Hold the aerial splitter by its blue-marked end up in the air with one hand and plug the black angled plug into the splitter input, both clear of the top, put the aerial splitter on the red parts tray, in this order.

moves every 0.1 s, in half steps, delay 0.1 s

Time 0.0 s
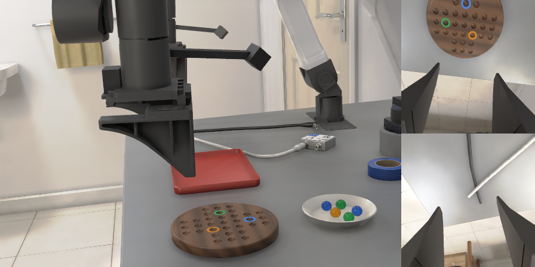C514 R489544545500600498500498400075 L491546399500600502502502400075

hold
R507500495498502498500 L507500516502502502500
R521502488497504497500 L516502539505504507500
R541504483494508492500 L533504571506508512500
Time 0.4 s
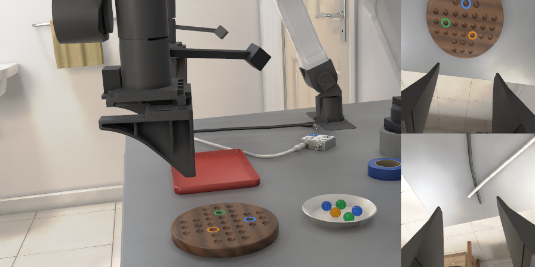C514 R489544545500600498501498400075 L492546399500600502502502400075

R562506479493510486500 L550504604508514518500
R580504475491514484500 L555496626506518526500
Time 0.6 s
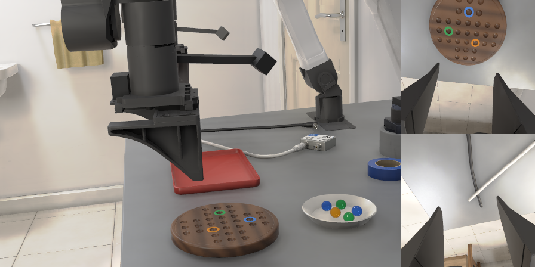C514 R492546545504600498500498400075 L495548403502600502499502400075

R590498474491514484460 L556496632505520532484
R599500471489516483460 L554502631505520532500
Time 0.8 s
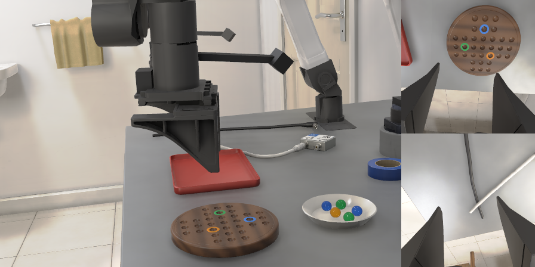C514 R497548544509600497497497400075 L501548412498600503492503400075

R601504470490516481460 L554510631505518532500
R599510470490516481477 L554514631505518530500
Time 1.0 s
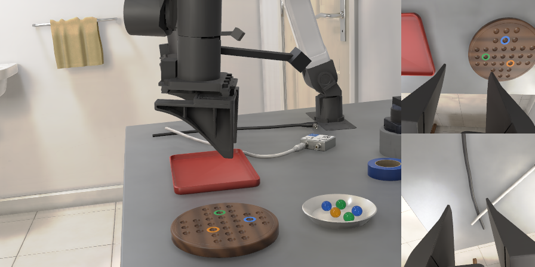C514 R504548543513599495494496400037 L507549422493600505484503401059

R597514469490516481500 L553512633505516530500
R597514469490516481500 L553514633508516528500
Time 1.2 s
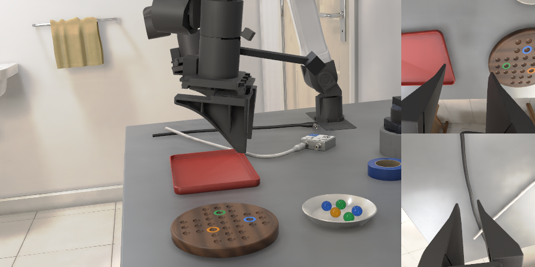C514 R512550542519598493491495401025 L512550432489599506476503403059

R597514471490516481500 L554518631506514526500
R597514471490518481500 L552520633508514527500
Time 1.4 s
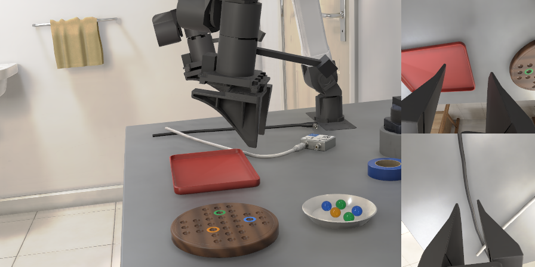C514 R519551540526596491488494401025 L518551442485599508468503405059

R597516471490518481500 L547514636508514527500
R597516471490518481500 L544510639510512527500
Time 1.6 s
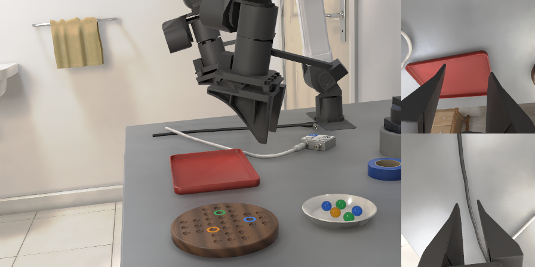C514 R527552539532594489484494401025 L523553452482598511461503408059

R593516470489516483500 L545510642510512527500
R587516471489516485500 L547514644509512525500
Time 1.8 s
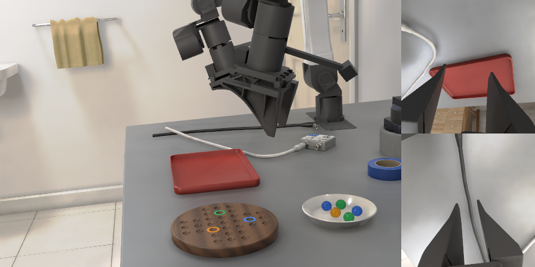C514 R535554538538592486480493402025 L528553461477596514455503411059

R579516471491514486500 L547510650511514525500
R570518473491514488500 L547506652513514525500
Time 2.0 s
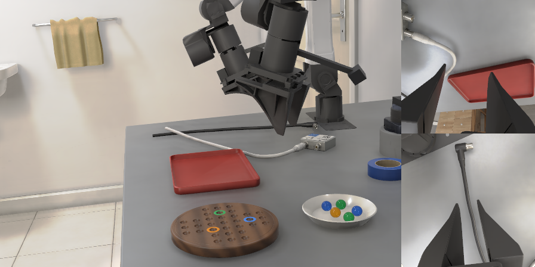C514 R542555537542589483477493403025 L534555470475595516450501414059

R561522475492512490500 L546506646515514524500
R551528477493512494500 L544516629512512521500
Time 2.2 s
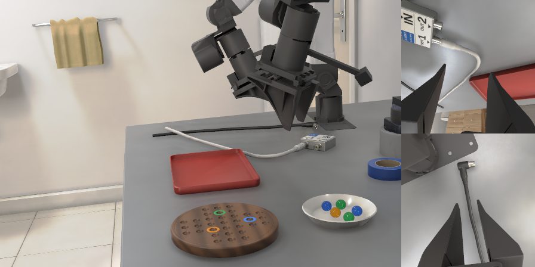C514 R548556536547586481474493404025 L539555480471594520444500417059

R542534479 L541530608508510518500
R529536482495508503500 L533538588507506516500
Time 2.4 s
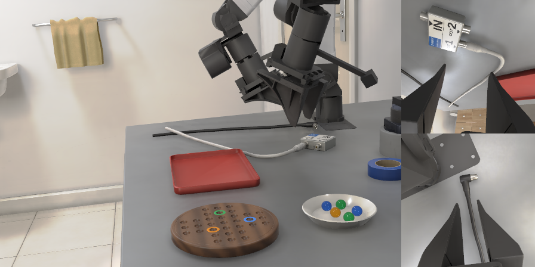C514 R553557535550584479472493404025 L544557489469592523440500420059

R518534484497506505500 L520538572509502514500
R507528487 L508526555510500510500
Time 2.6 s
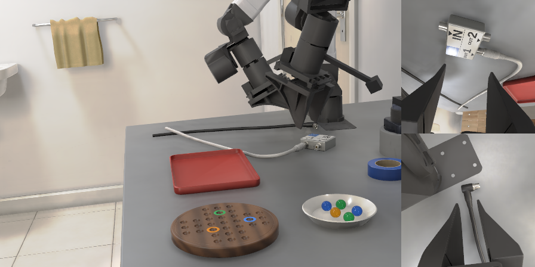C514 R556559534551583478471493404025 L547560494468591524437498422059

L498512545
hold
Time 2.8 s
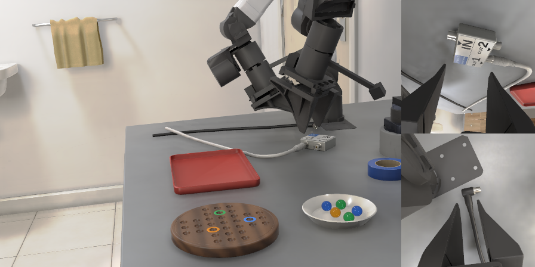C514 R557561534551583478471493405025 L549562496467591525436498423059

R494510490
hold
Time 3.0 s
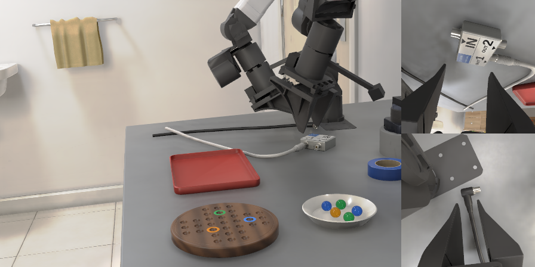C514 R557562534550583478471492405025 L549562497466590526436498423059

R500514492495500505500 L491510521504500501500
R508526494489494502500 L488524516500506498500
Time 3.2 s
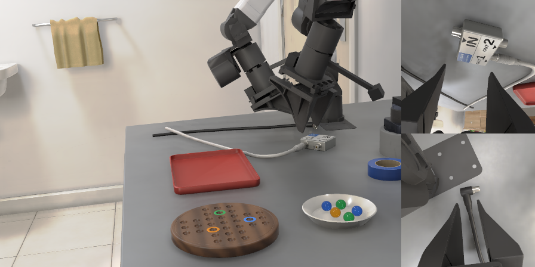C514 R557562533550584478471492405025 L549562498466590527436499423059

R512534494488490499500 L486534515497508495500
R512538494486488499500 L487538513497510493500
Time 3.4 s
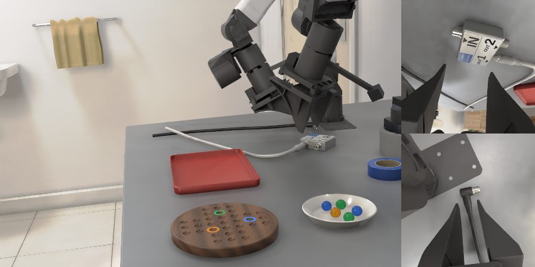C514 R557563533550584477471492405025 L548562498466590527436499423059

R508536494 L487536511497510493500
R502532492489492504500 L489528514
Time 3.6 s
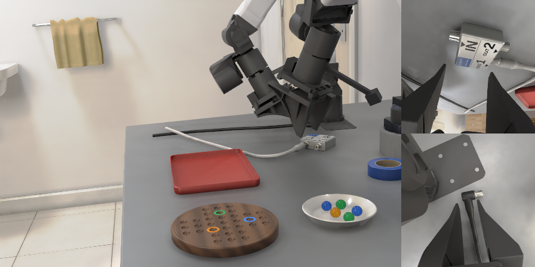C514 R559565533552582477473490404025 L547565498467591525435498424059

R499526494490494506500 L494522515501508496500
R499524494491494504500 L497522514
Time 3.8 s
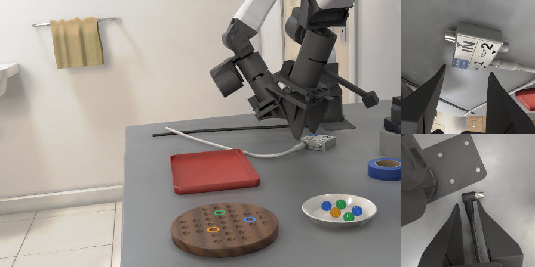C514 R559566533552582476474489404025 L546566498468591526435498424059

L497522512499506496500
hold
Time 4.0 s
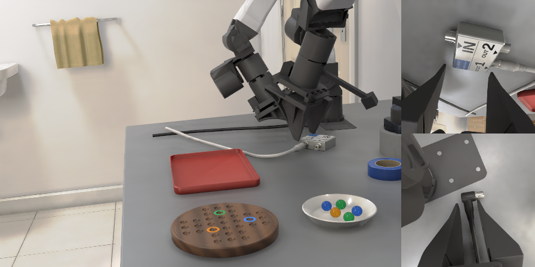C514 R559567533552582476475488404025 L546567498468591526434498425059

L496516509
hold
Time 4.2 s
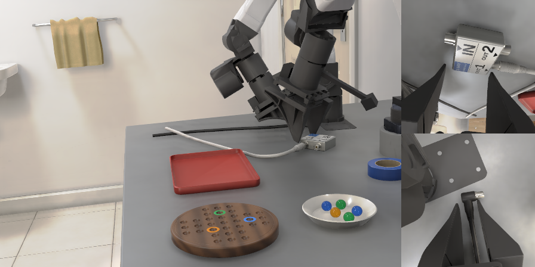C514 R559567533552582476475488404025 L546567498469592526434498425059

hold
R495514495494496507500 L500514502497502497500
R484510496495498513500 L505518489491502496500
R481506496496498518500 L508520483489502493500
R478506497 L508520481487502493500
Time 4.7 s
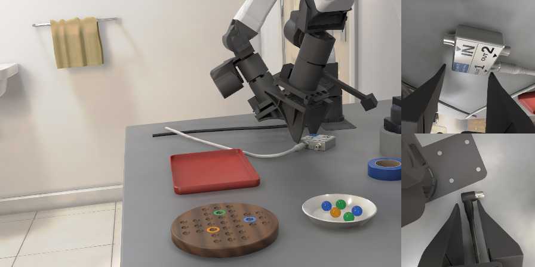C514 R559567533552582476475487404025 L546567498469592525433498425059

R478506497496498518500 L508520481
hold
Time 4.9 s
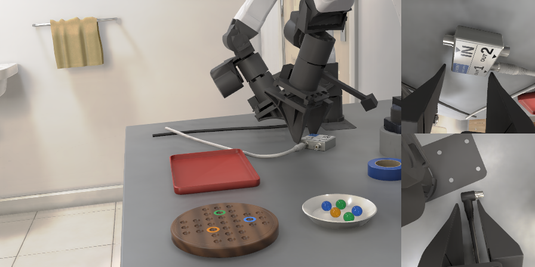C514 R558567533551583476475487404025 L547568498470592525433498425059

hold
hold
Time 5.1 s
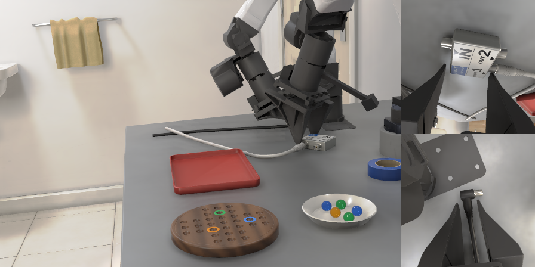C514 R558567533550583476476487404025 L547568497470592524433497426059

R484504496497498512475 L504516491493500494460
L504516491493500494460
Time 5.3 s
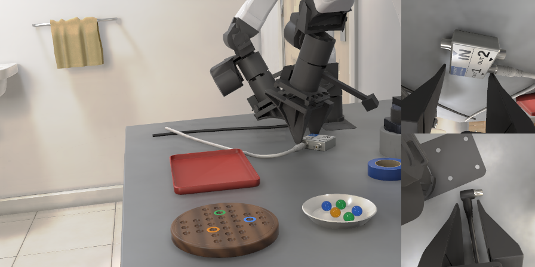C514 R558567533550583476476487404025 L547568497470593523433497426059

R484504496 L504516491493500494460
L504516491493500496490
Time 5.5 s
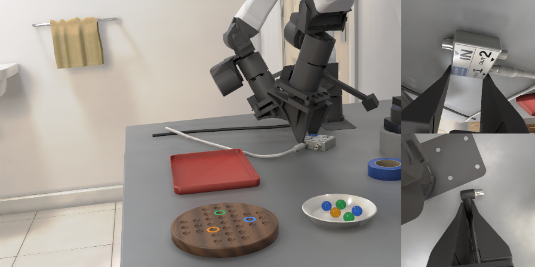C514 R558567533549583476476487404011 L547568497470593523433497426044

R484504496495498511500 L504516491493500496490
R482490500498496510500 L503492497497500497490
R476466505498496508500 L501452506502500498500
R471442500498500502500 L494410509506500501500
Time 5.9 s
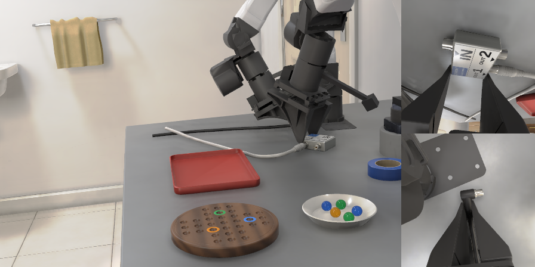C514 R558567533549584476476487404011 L547568497470593523433497426044

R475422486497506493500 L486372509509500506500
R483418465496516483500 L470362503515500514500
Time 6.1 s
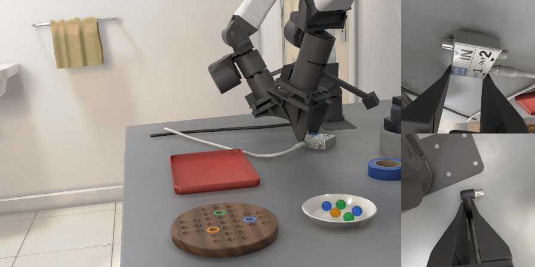C514 R556565533548585476476486404011 L547566497471593522433497426044

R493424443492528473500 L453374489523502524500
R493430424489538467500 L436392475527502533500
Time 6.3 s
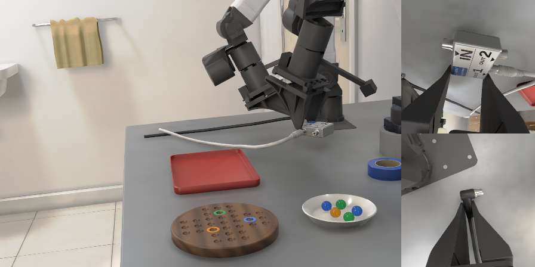C514 R552561532547585475476485404012 L546559499470592525433498425044

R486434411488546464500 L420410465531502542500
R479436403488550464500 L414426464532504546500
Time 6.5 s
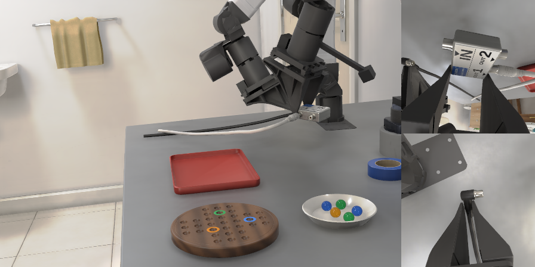C514 R552557529549582471469485406003 L544551498466589531433500426044

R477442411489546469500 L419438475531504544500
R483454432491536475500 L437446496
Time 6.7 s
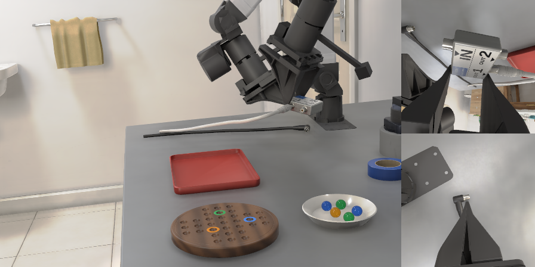C514 R551553523552578464460485410000 L539547494459584535433499425044

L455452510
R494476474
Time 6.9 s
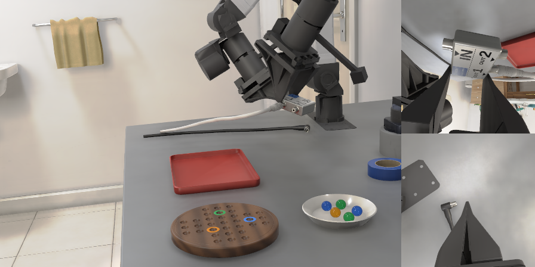C514 R549550518552574458452484414000 L535545491454579539433497426044

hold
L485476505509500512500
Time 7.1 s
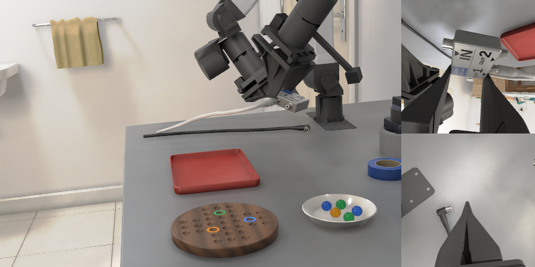C514 R549549516552573455448485416000 L533543492451577542432498426044

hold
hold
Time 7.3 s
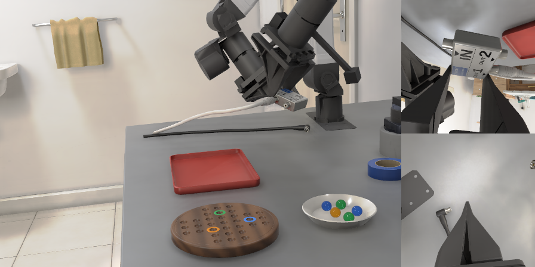C514 R549549516552572454447485417000 L533543493451576543432498427044

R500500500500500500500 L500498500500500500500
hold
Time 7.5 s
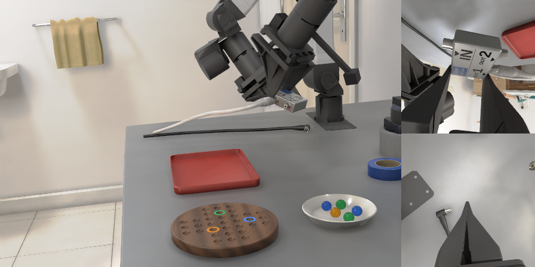C514 R549549516552572454446485417000 L533543493451576543432497427044

hold
L500496502
hold
R502504502499498504525
R503514513499492514500
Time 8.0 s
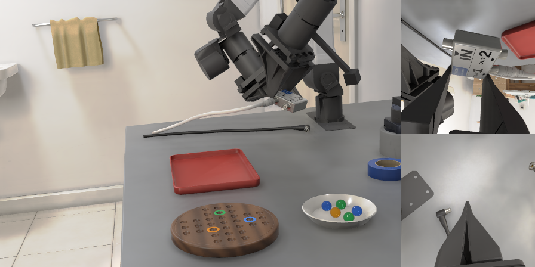C514 R549549516552572454446485417000 L533544493451576543432497427044

R507524524500486527500
R512536538499478539500
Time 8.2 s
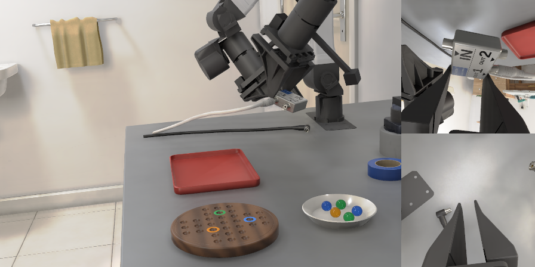C514 R549549516552572454446485417025 L533544493451576543432497427044

R514546548501474549500
R512552556502472554500
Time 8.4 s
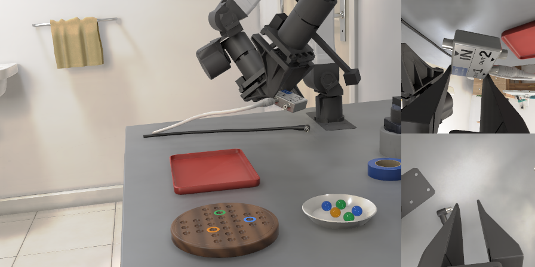C514 R550550517549574455450482416025 L533544493451576543432497427044

R509556558502470554500
R506556553502472552500
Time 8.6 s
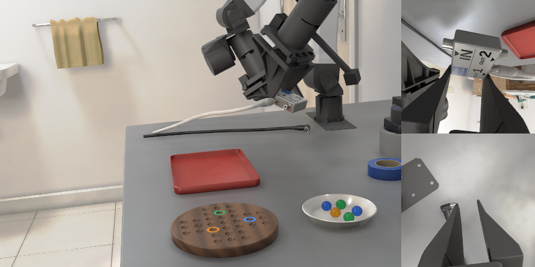C514 R551553520543579457456477413025 L533544493451576543432497427044

R503554548504474546500
R501548539504478538500
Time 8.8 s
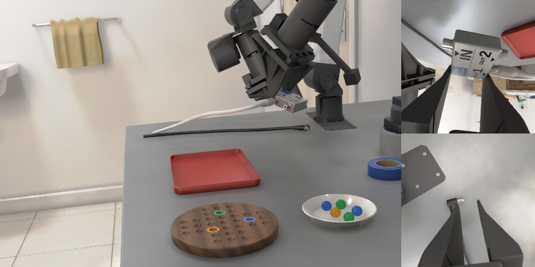C514 R553556523537583459463473411025 L533544493451576543432497427044

R497542532503482531500
R495532523503486523500
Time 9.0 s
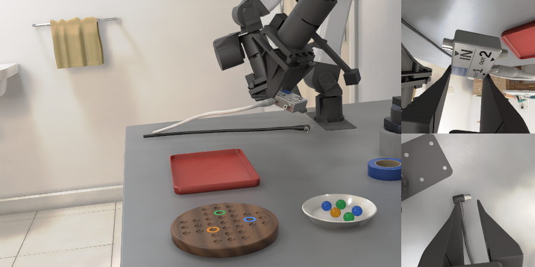C514 R554559526532586461469470410025 L533544493451576543432497427044

hold
hold
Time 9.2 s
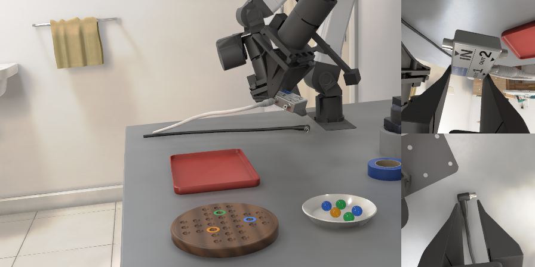C514 R554561527529588462473469409025 L533544493451576543432497427044

hold
R496522507504502499500
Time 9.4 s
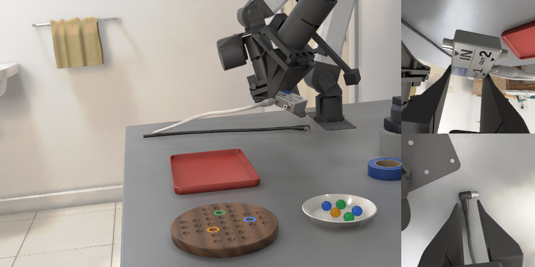C514 R554561528527588462476468408025 L533544493451576543432497427044

R499532506508510494500
R499542506509512490500
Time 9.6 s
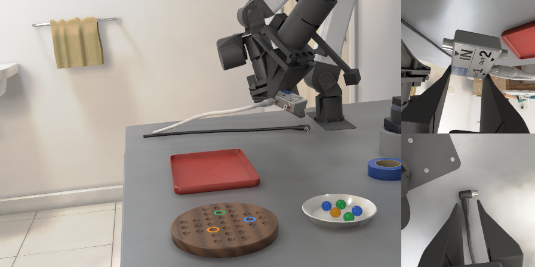C514 R553561528527589462476468408025 L533544493451576543432497427044

R499546506509514490500
R493540505508512494500
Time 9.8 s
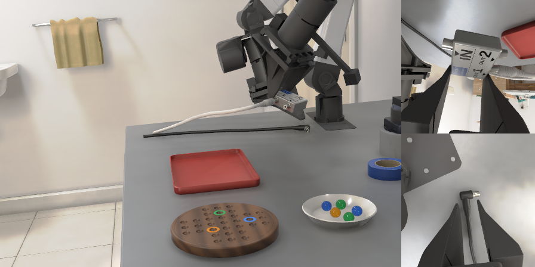C514 R554563528529588462474470408025 L533544493451576543432497427044

R489532504
R491528504504508499500
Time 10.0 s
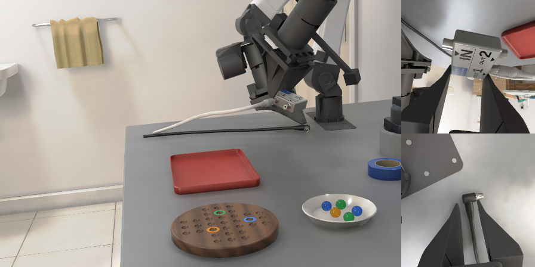C514 R554566528531588463471471409025 L533544493451576543432497427044

R493524505
R497522505
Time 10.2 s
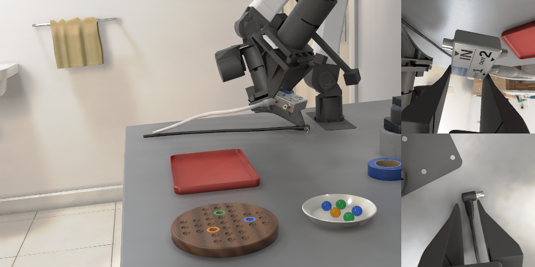C514 R553567528530588463470472409025 L533544493451576543432497427044

hold
hold
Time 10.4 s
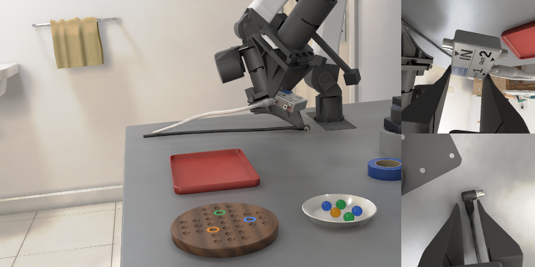C514 R553567528530588462469472409025 L533544493451576543432497427044

R501518504504502499491
hold
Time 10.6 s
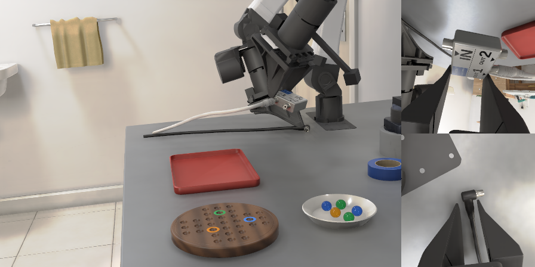C514 R553567528530588462468472409025 L533544493451576543432497427044

hold
R501516504505502497484
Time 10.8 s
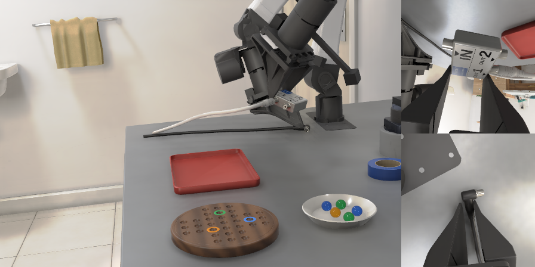C514 R552568528530588462468472409016 L533544493451576543432497427044

hold
R501510504 L498494502502500500500
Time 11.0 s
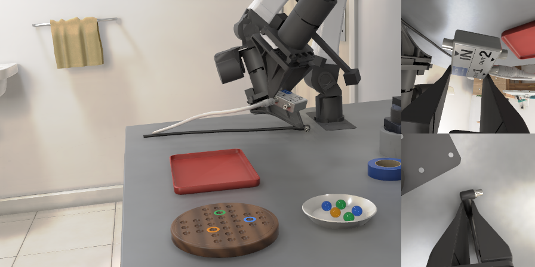C514 R552568528530588462468472410010 L533544493451576543432497427044

R499480504504502501500 L489482504507502504500
R496446499502502500500 L480470506513502507500
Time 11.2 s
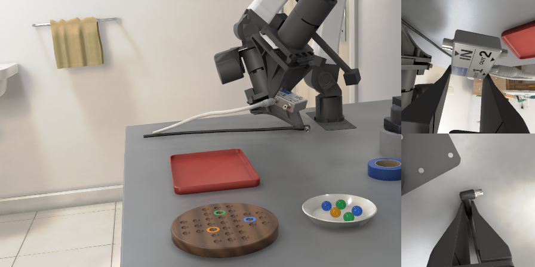C514 R553568528530588462468472410010 L533544493451576543432497427044

R492414482498510498500 L470460503518504510500
R489392458494520492500 L463452502521504515500
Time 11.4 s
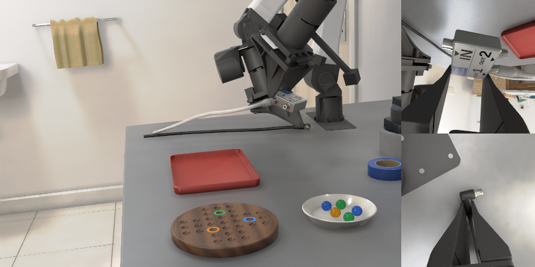C514 R553566528530588462468472410010 L532544493451576543432497426044

R492390439488532483500 L461446499523506518500
R501400422483542474500 L465442500523506518500
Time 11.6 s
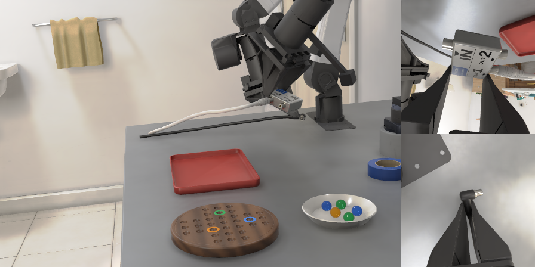C514 R550559526526588461466471410010 L530542492449574544432498426044

R499408414482548471500 L470448503523506518500
R488416411481552475500 L474454504519506515500
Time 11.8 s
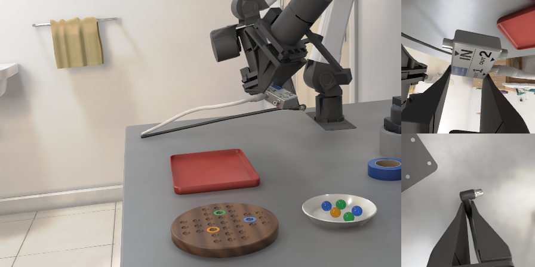C514 R550554522528586456458470414010 L527540491447571547432498426044

R476420408480554479500 L478464505518506512500
R471426411480554481500 L482468506514506511500
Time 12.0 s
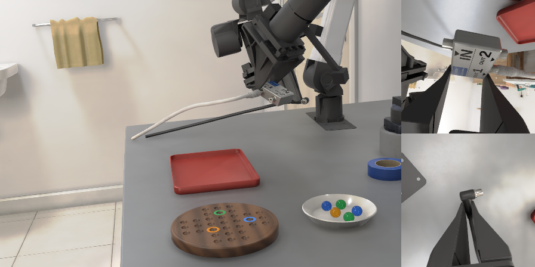C514 R550549516527583451449469420010 L526538491446568549432498427044

R478442419482550479500 L484472507
R482458428484546480500 L488472506512506509500
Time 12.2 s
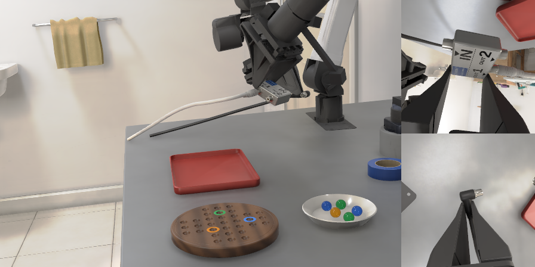C514 R549545511526580445439470427010 L525538491445567550432498427044

R470470434487536485500
R459478439
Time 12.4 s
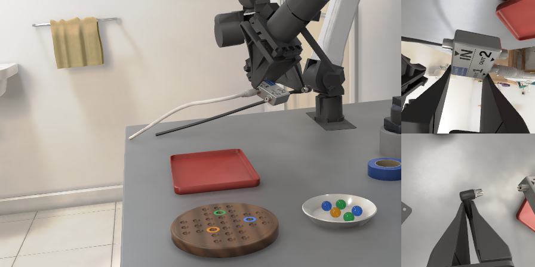C514 R548543507525577441432471433010 L525538491445567550431498427044

R454486448
R454490459
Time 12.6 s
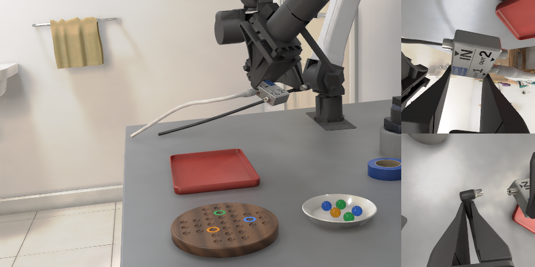C514 R547541503524575439427472437010 L524538491445566551431498428044

R458488470
hold
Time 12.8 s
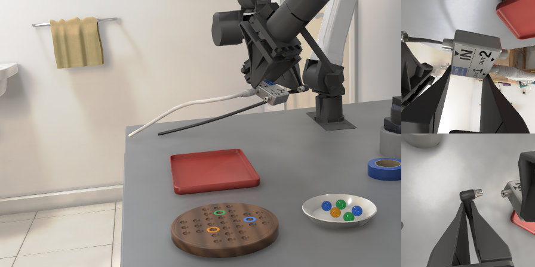C514 R545542501524575439425474439010 L524538491445566551431498428044

hold
hold
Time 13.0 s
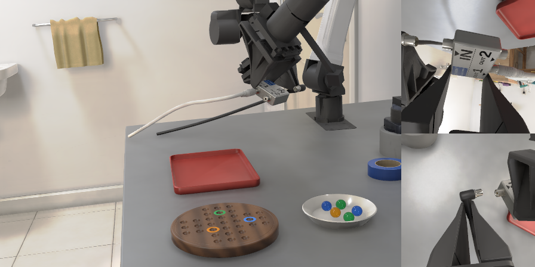C514 R544541500523575438425473440010 L524538491445566551431498428044

hold
R484490488
R482490488
R477494484496502501500
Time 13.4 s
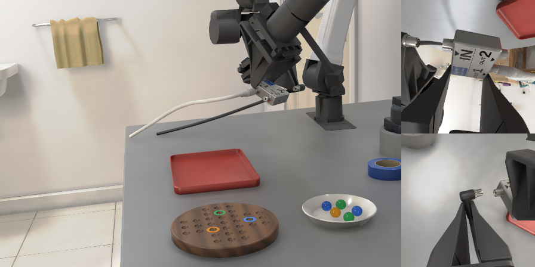C514 R543541500523575438425474440010 L524538491445566551431498428044

R470498479498504500500
R465500475498504500500
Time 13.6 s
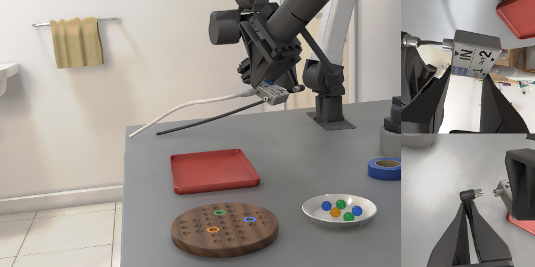C514 R543542500524575438424474440010 L524538491445566551431498428044

R463500475498504500500
R464498477
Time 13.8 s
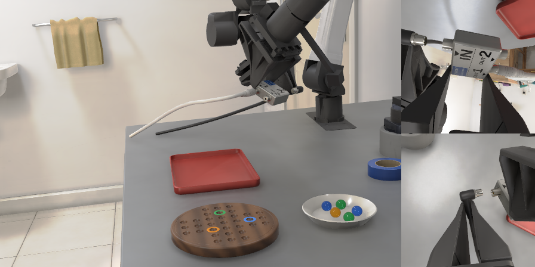C514 R542542499525575439424476440010 L524538491445566551431498428044

R468498480
R475496482497504503500
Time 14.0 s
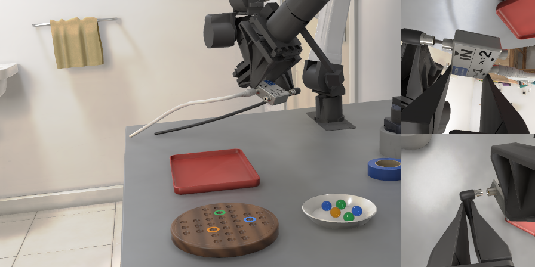C514 R540543498525575439423477441010 L524538491445566551431498428044

hold
hold
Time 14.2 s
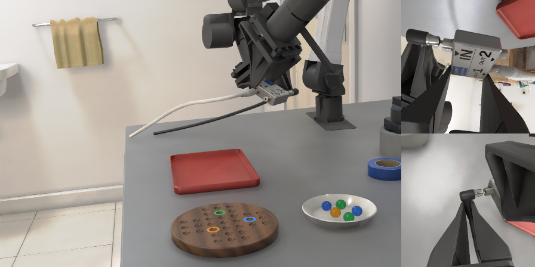C514 R540543498524575439423477441010 L524538491445566551431498428044

hold
R484494488497500503500 L495480505509500504500
R482494490497498503500 L499484506508500502500
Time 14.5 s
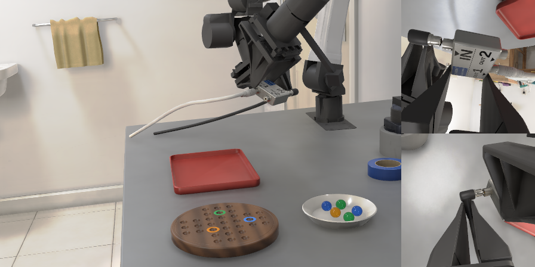C514 R539543497524575438422477441010 L524538491445566551431498428044

R472490487496500507500 L508486512509502498500
R463488490493502511500 L515488516510504494500
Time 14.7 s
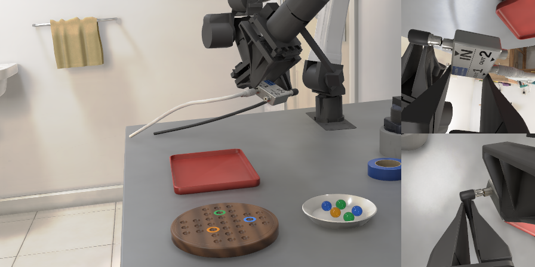C514 R539543497524575439422477441010 L524538491445566551431498428044

R463486491493504513500 L516488518510506494500
R463486493493506513500
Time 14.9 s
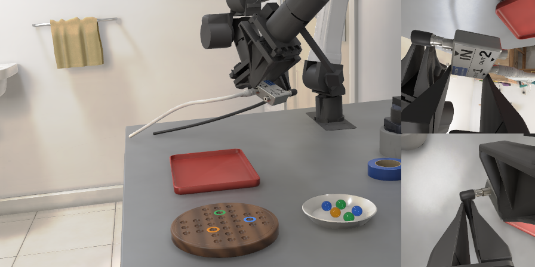C514 R539543497525575439422477441010 L525538491445566551431498428044

hold
hold
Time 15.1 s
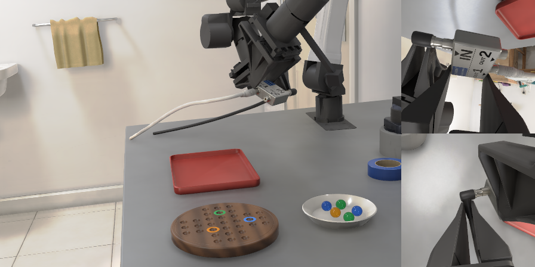C514 R538543497524575438422477442010 L525538491446567551430498428044

R467486492493504513500
hold
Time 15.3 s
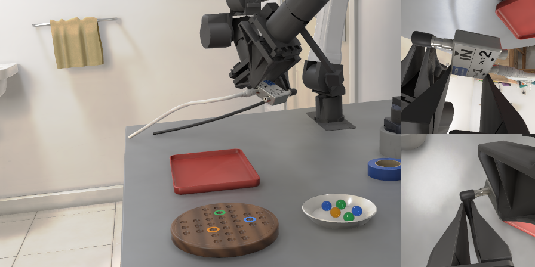C514 R538543497524575438422477442010 L525538491446566551430498428044

hold
R475490492496502509500 L509484516511502498500
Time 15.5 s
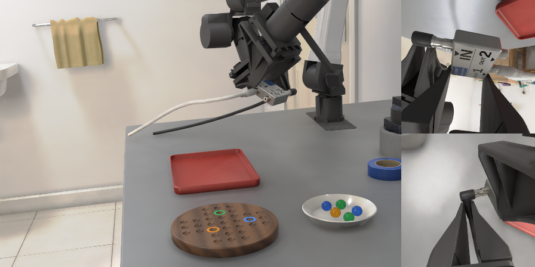C514 R538543497524575438422477442010 L525538491446566551430498428044

R482492490496502507500 L506480520513502499500
R469488483493504511500 L519474535520506494500
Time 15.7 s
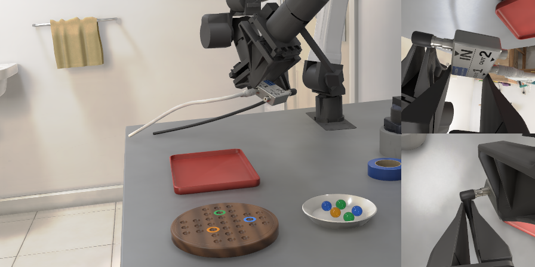C514 R538543497524575438422477442010 L525538491446566551430498428044

R452484475490506518500 L537468554529512490500
R434478466484508523500 L553460572537518484500
R415472458481512530500 L570452588544524479500
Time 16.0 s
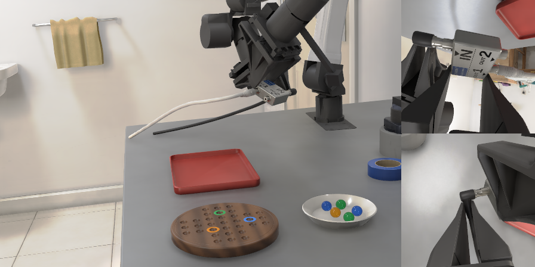C514 R538543497524575438422477442010 L525538492446566551430499428044

R400468452477512536500 L587442604551530473500
R383460446474514543500 L606432619559536468500
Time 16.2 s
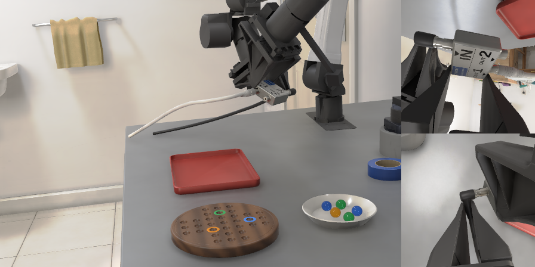C514 R538542497524575438422477442010 L525538492446566552430499428044

R370452441470516551500 L623422633566542462500
R356444438464518557500 L643412648571550457500
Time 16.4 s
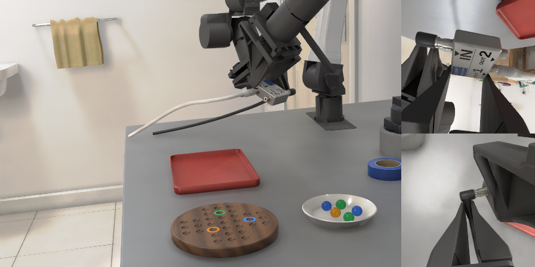C514 R538542496524574438422477442010 L526538492446566552430500428044

R345434434460520565500 L662400660579556450500
R334426429455520570500 L678392670584562446500
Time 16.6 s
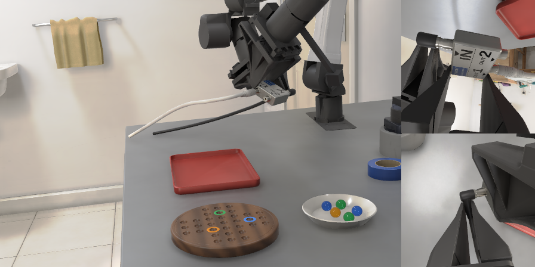C514 R537542496524574438421477443010 L526538492447566552430500429044

R333424431455520572500 L680388671586562446500
R335426431457520570500 L677390668584560447500
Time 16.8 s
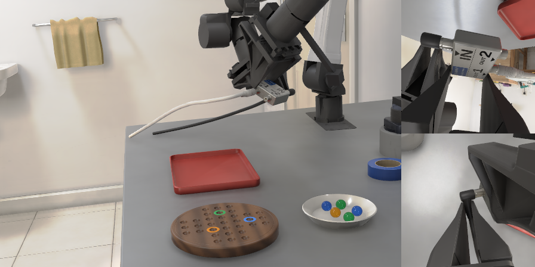C514 R537542496524574437421477443010 L526538493448566553429501429044

R350436439463518563500 L653402654576554454500
R370448448469516554500 L627418636566544462500
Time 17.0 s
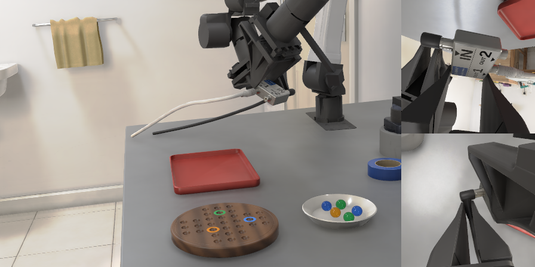C514 R537542496523574437421477443010 L527538493448566554429502429044

R389460454475514546500 L602432618559536468500
R408470462479512536500 L578444598549528476500
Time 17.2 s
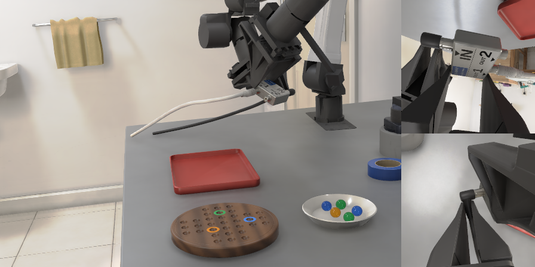C514 R537542496524574437421477443010 L526538493448566553429501429044

R427476469485508529500 L556454577539520482500
R446484477491506521500 L536464556529512490500
R466490486495504511500 L515474532519506496500
R485494494501502504500 L496482509508500502500
R506498501505498495500 L477488484498492508500
R522500509509496488500 L463494463489488514500
R524500510509496486500 L462494460487486513500
R524498510 L468494462
R523498507
L469494464
R519498506 L471494467489490512500
R508496502506500493500 L483490484496494507500
R495494495502500498514 L494486499503498505500
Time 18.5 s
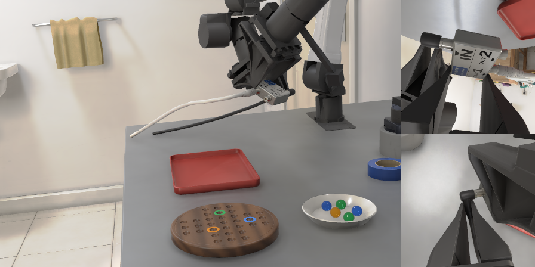C514 R538543496525575439422479441010 L524538491445566551431498428044

R491494494500502500500 L498486502505498503500
hold
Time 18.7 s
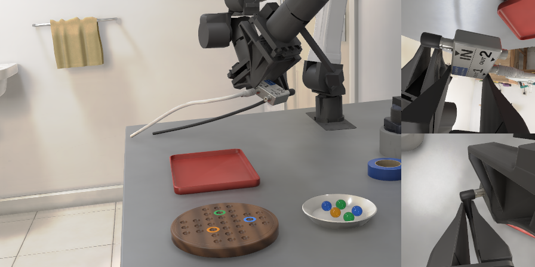C514 R538543496525575439422479442021 L524538491445566551431498428044

hold
R492494498 L496486501
R495490505502500498500
R493484513502498498500
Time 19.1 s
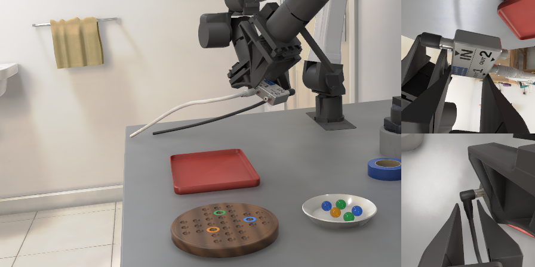C514 R537543496525575439422478442024 L525538491445566551431499428044

R492476519
R488470524 L492486500503498503500
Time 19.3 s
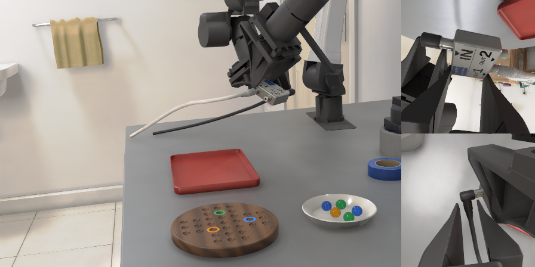C514 R537542497525575439422478442024 L525538491445566551431499428044

R492468527502496500500 L483490494498502500500
R496468526502496502500 L470496487493508496500
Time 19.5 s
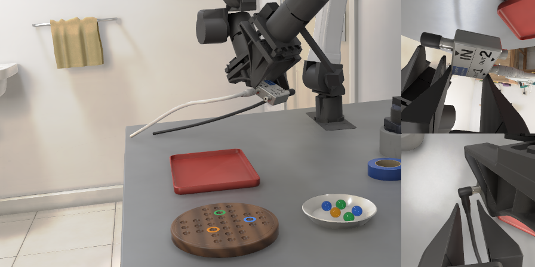C514 R536540498524575439421478442024 L524538491445566551431499428044

R501472523501496504500 L454508475484518490500
R503478521 L438520465476526486500
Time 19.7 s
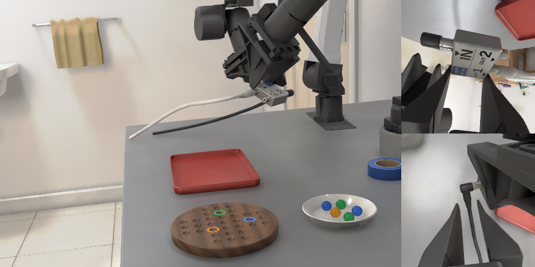C514 R535538499523575438422477442024 L523539490446568550431498428044

R504482519 L431536462472536481500
R504484517 L430552455469544476500
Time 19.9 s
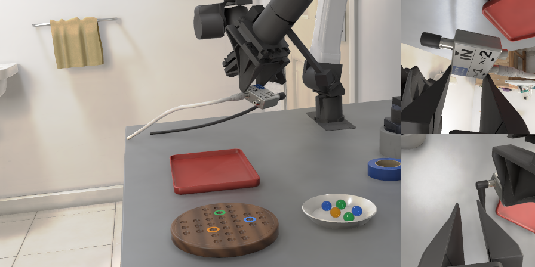C514 R535537500524575438422477442024 L517540487450572548429497430044

R503484515 L432566449465550473500
R501486515 L432570447466554472500
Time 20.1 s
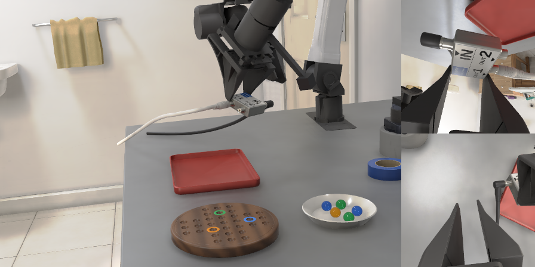C514 R536537501524575438422478442024 L511544483456578545424496435044

R501486515 L436568448467554474500
R499486514 L442566450471554475500
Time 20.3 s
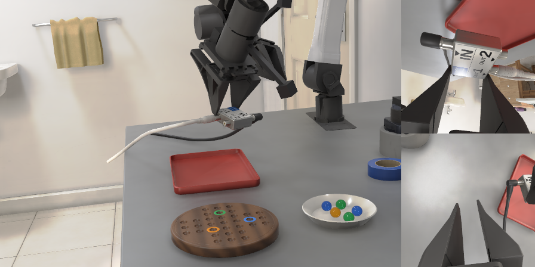C514 R536536502525575438422478442024 L505549479465584542419495442044

R499486514503500507500 L453570456476548480500
R499486512 L465576465481540483500
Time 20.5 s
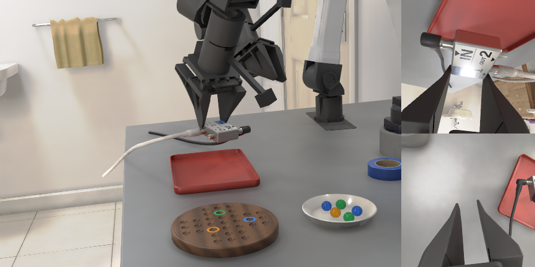C514 R536536502525575438422478442024 L499554475474589538413496450044

L483578478486532489500
L494574490
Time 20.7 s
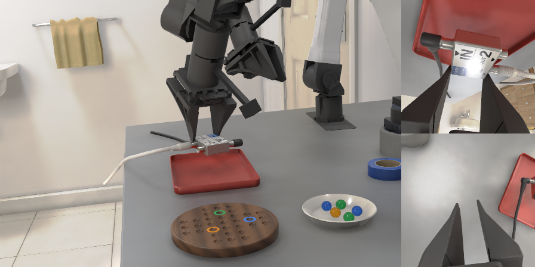C514 R536536503524575438421478442024 L496560472480591536410497457044

L500558500497516495500
L502546502
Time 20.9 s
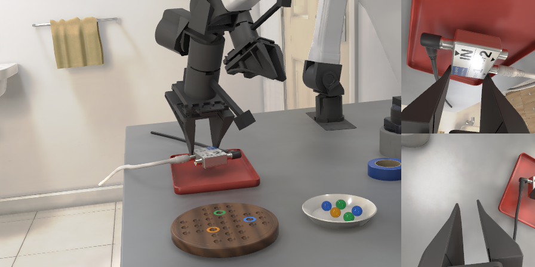C514 R536536503524575438421478442024 L496564471483593534408497461044

L502542502
L502540502
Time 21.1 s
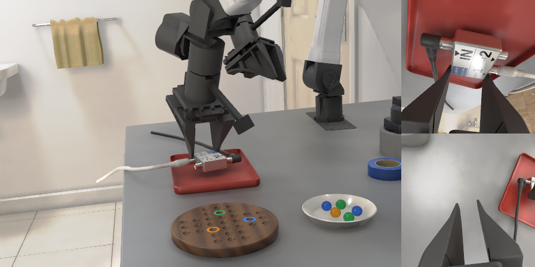C514 R536536503524575439421478442024 L496566471483593534407497462044

L501536504
hold
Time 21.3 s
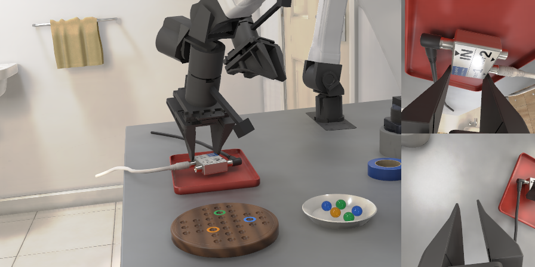C514 R536536503524575439421478442024 L496567471484593534407497463044

hold
hold
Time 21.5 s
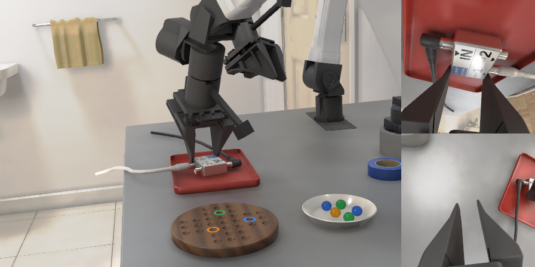C514 R536536503524575439421478442024 L496567471483592534407497463044

hold
hold
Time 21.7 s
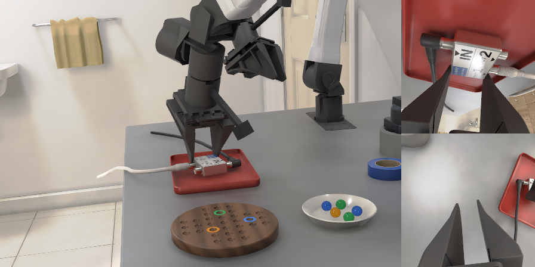C514 R536536503524575439421478442024 L496567471483592534407497463044

hold
hold
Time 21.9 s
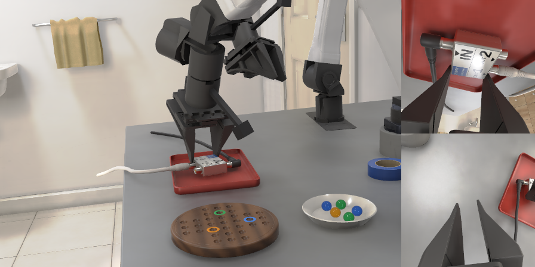C514 R536536503524575439421478442024 L496567471483592534407497463044

hold
L502528502
L502530502502504498500
L502532502
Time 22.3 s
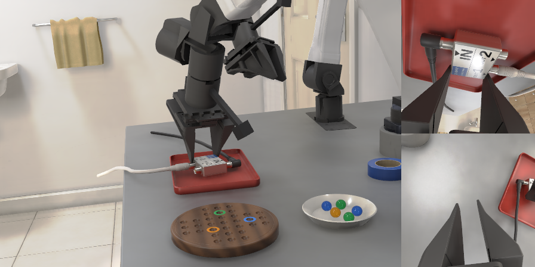C514 R536536503524575439421478442024 L496567471483592534407497463044

L502532502502504498511
hold
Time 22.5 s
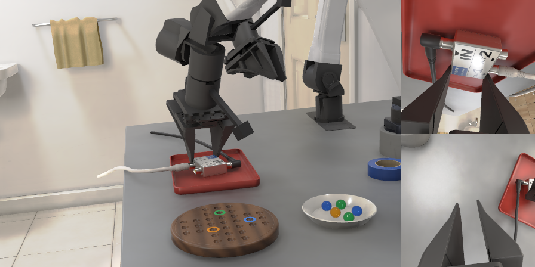C514 R536536503524575439421478442024 L496568471483592535407497463045

L504530501
hold
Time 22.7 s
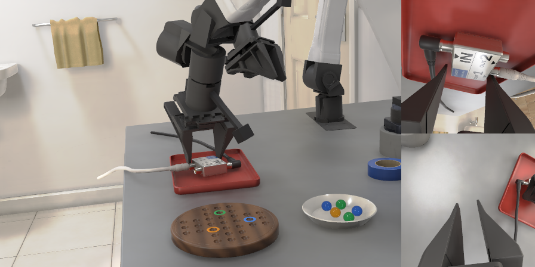C514 R536536503524575439421478442024 L496569471483592535407497463055

L502518502
L499484506502500500500
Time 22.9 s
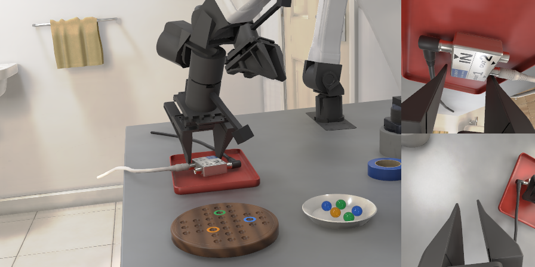C514 R536536503524575439421478442024 L496569471483592535407497463055

L494446509503498503500
L488412499503498505500
L483382486505500505500
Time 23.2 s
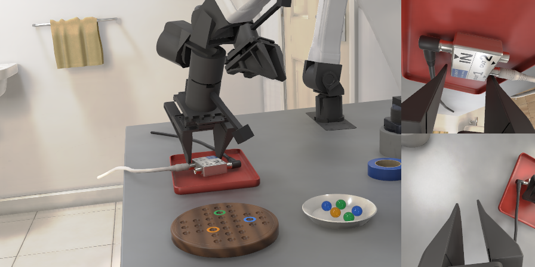C514 R536536503524575439421478442024 L496568471483592535407497463055

L483368467
L492368447
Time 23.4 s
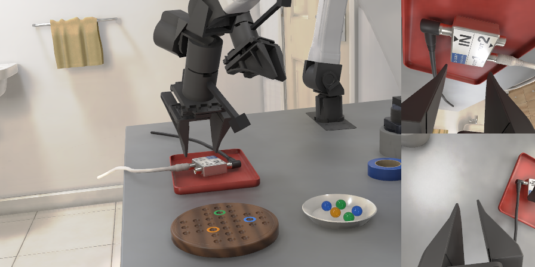C514 R536536503524575439421478442024 L494562472482592536407496463055

L500380436502502502500
L509400443
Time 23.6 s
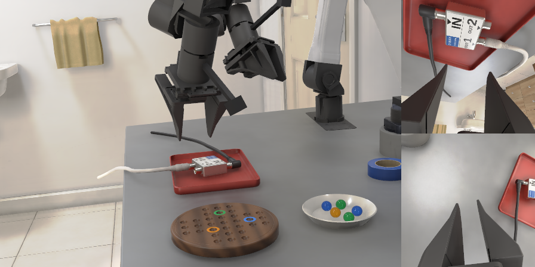C514 R536536503524575438421478442024 L492554468479591537408495461055

L515428460
L516452477
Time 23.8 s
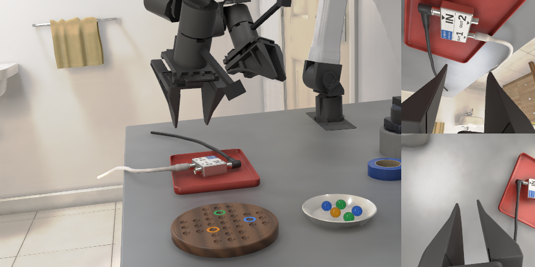C514 R536536503524575438421478442024 L491548464478591536408494460055

hold
hold
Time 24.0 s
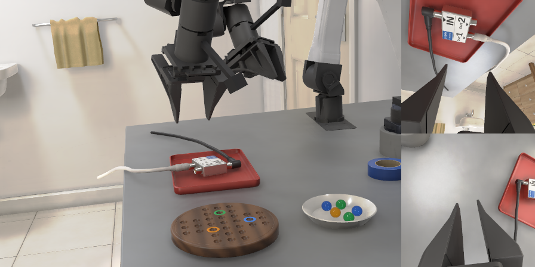C514 R536536503524575438421478442024 L492546462480591535408495461055

hold
hold
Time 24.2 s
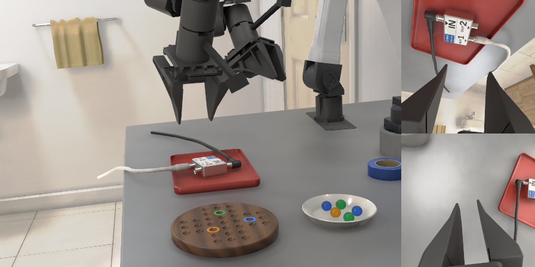C514 R536536503524575438421478442024 L493547462481592534408495462055

hold
hold
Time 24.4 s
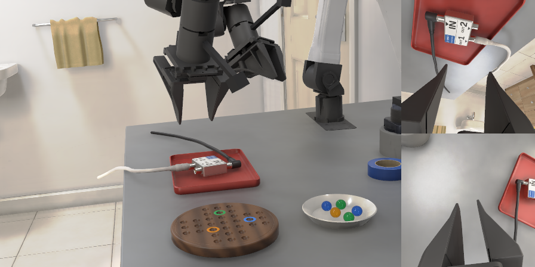C514 R536536503524575438421478442024 L493547462481592534408496462055

hold
hold
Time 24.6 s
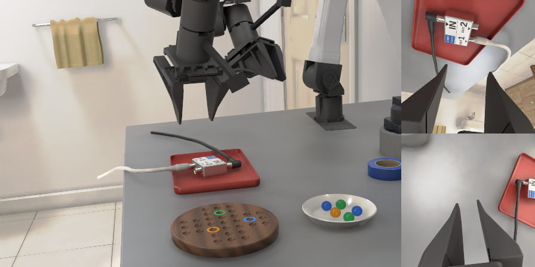C514 R536536503524575438421478442024 L493547462481592534408496462055

hold
hold
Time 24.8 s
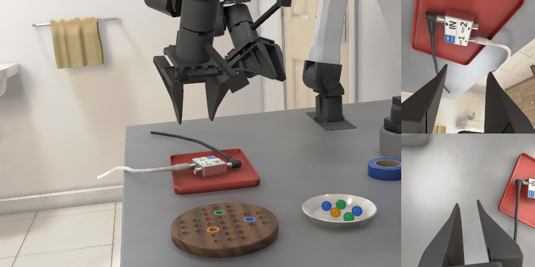C514 R536536503524575438421478442024 L493547462481592534408496462055

hold
hold
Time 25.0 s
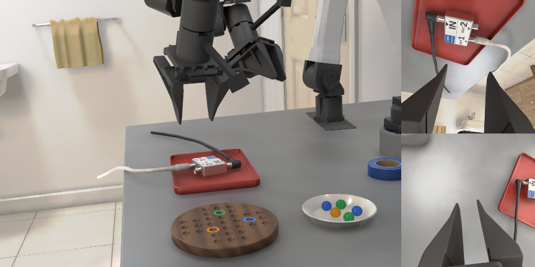C514 R536536503524575438421478442024 L493547462481592534408496462055

done
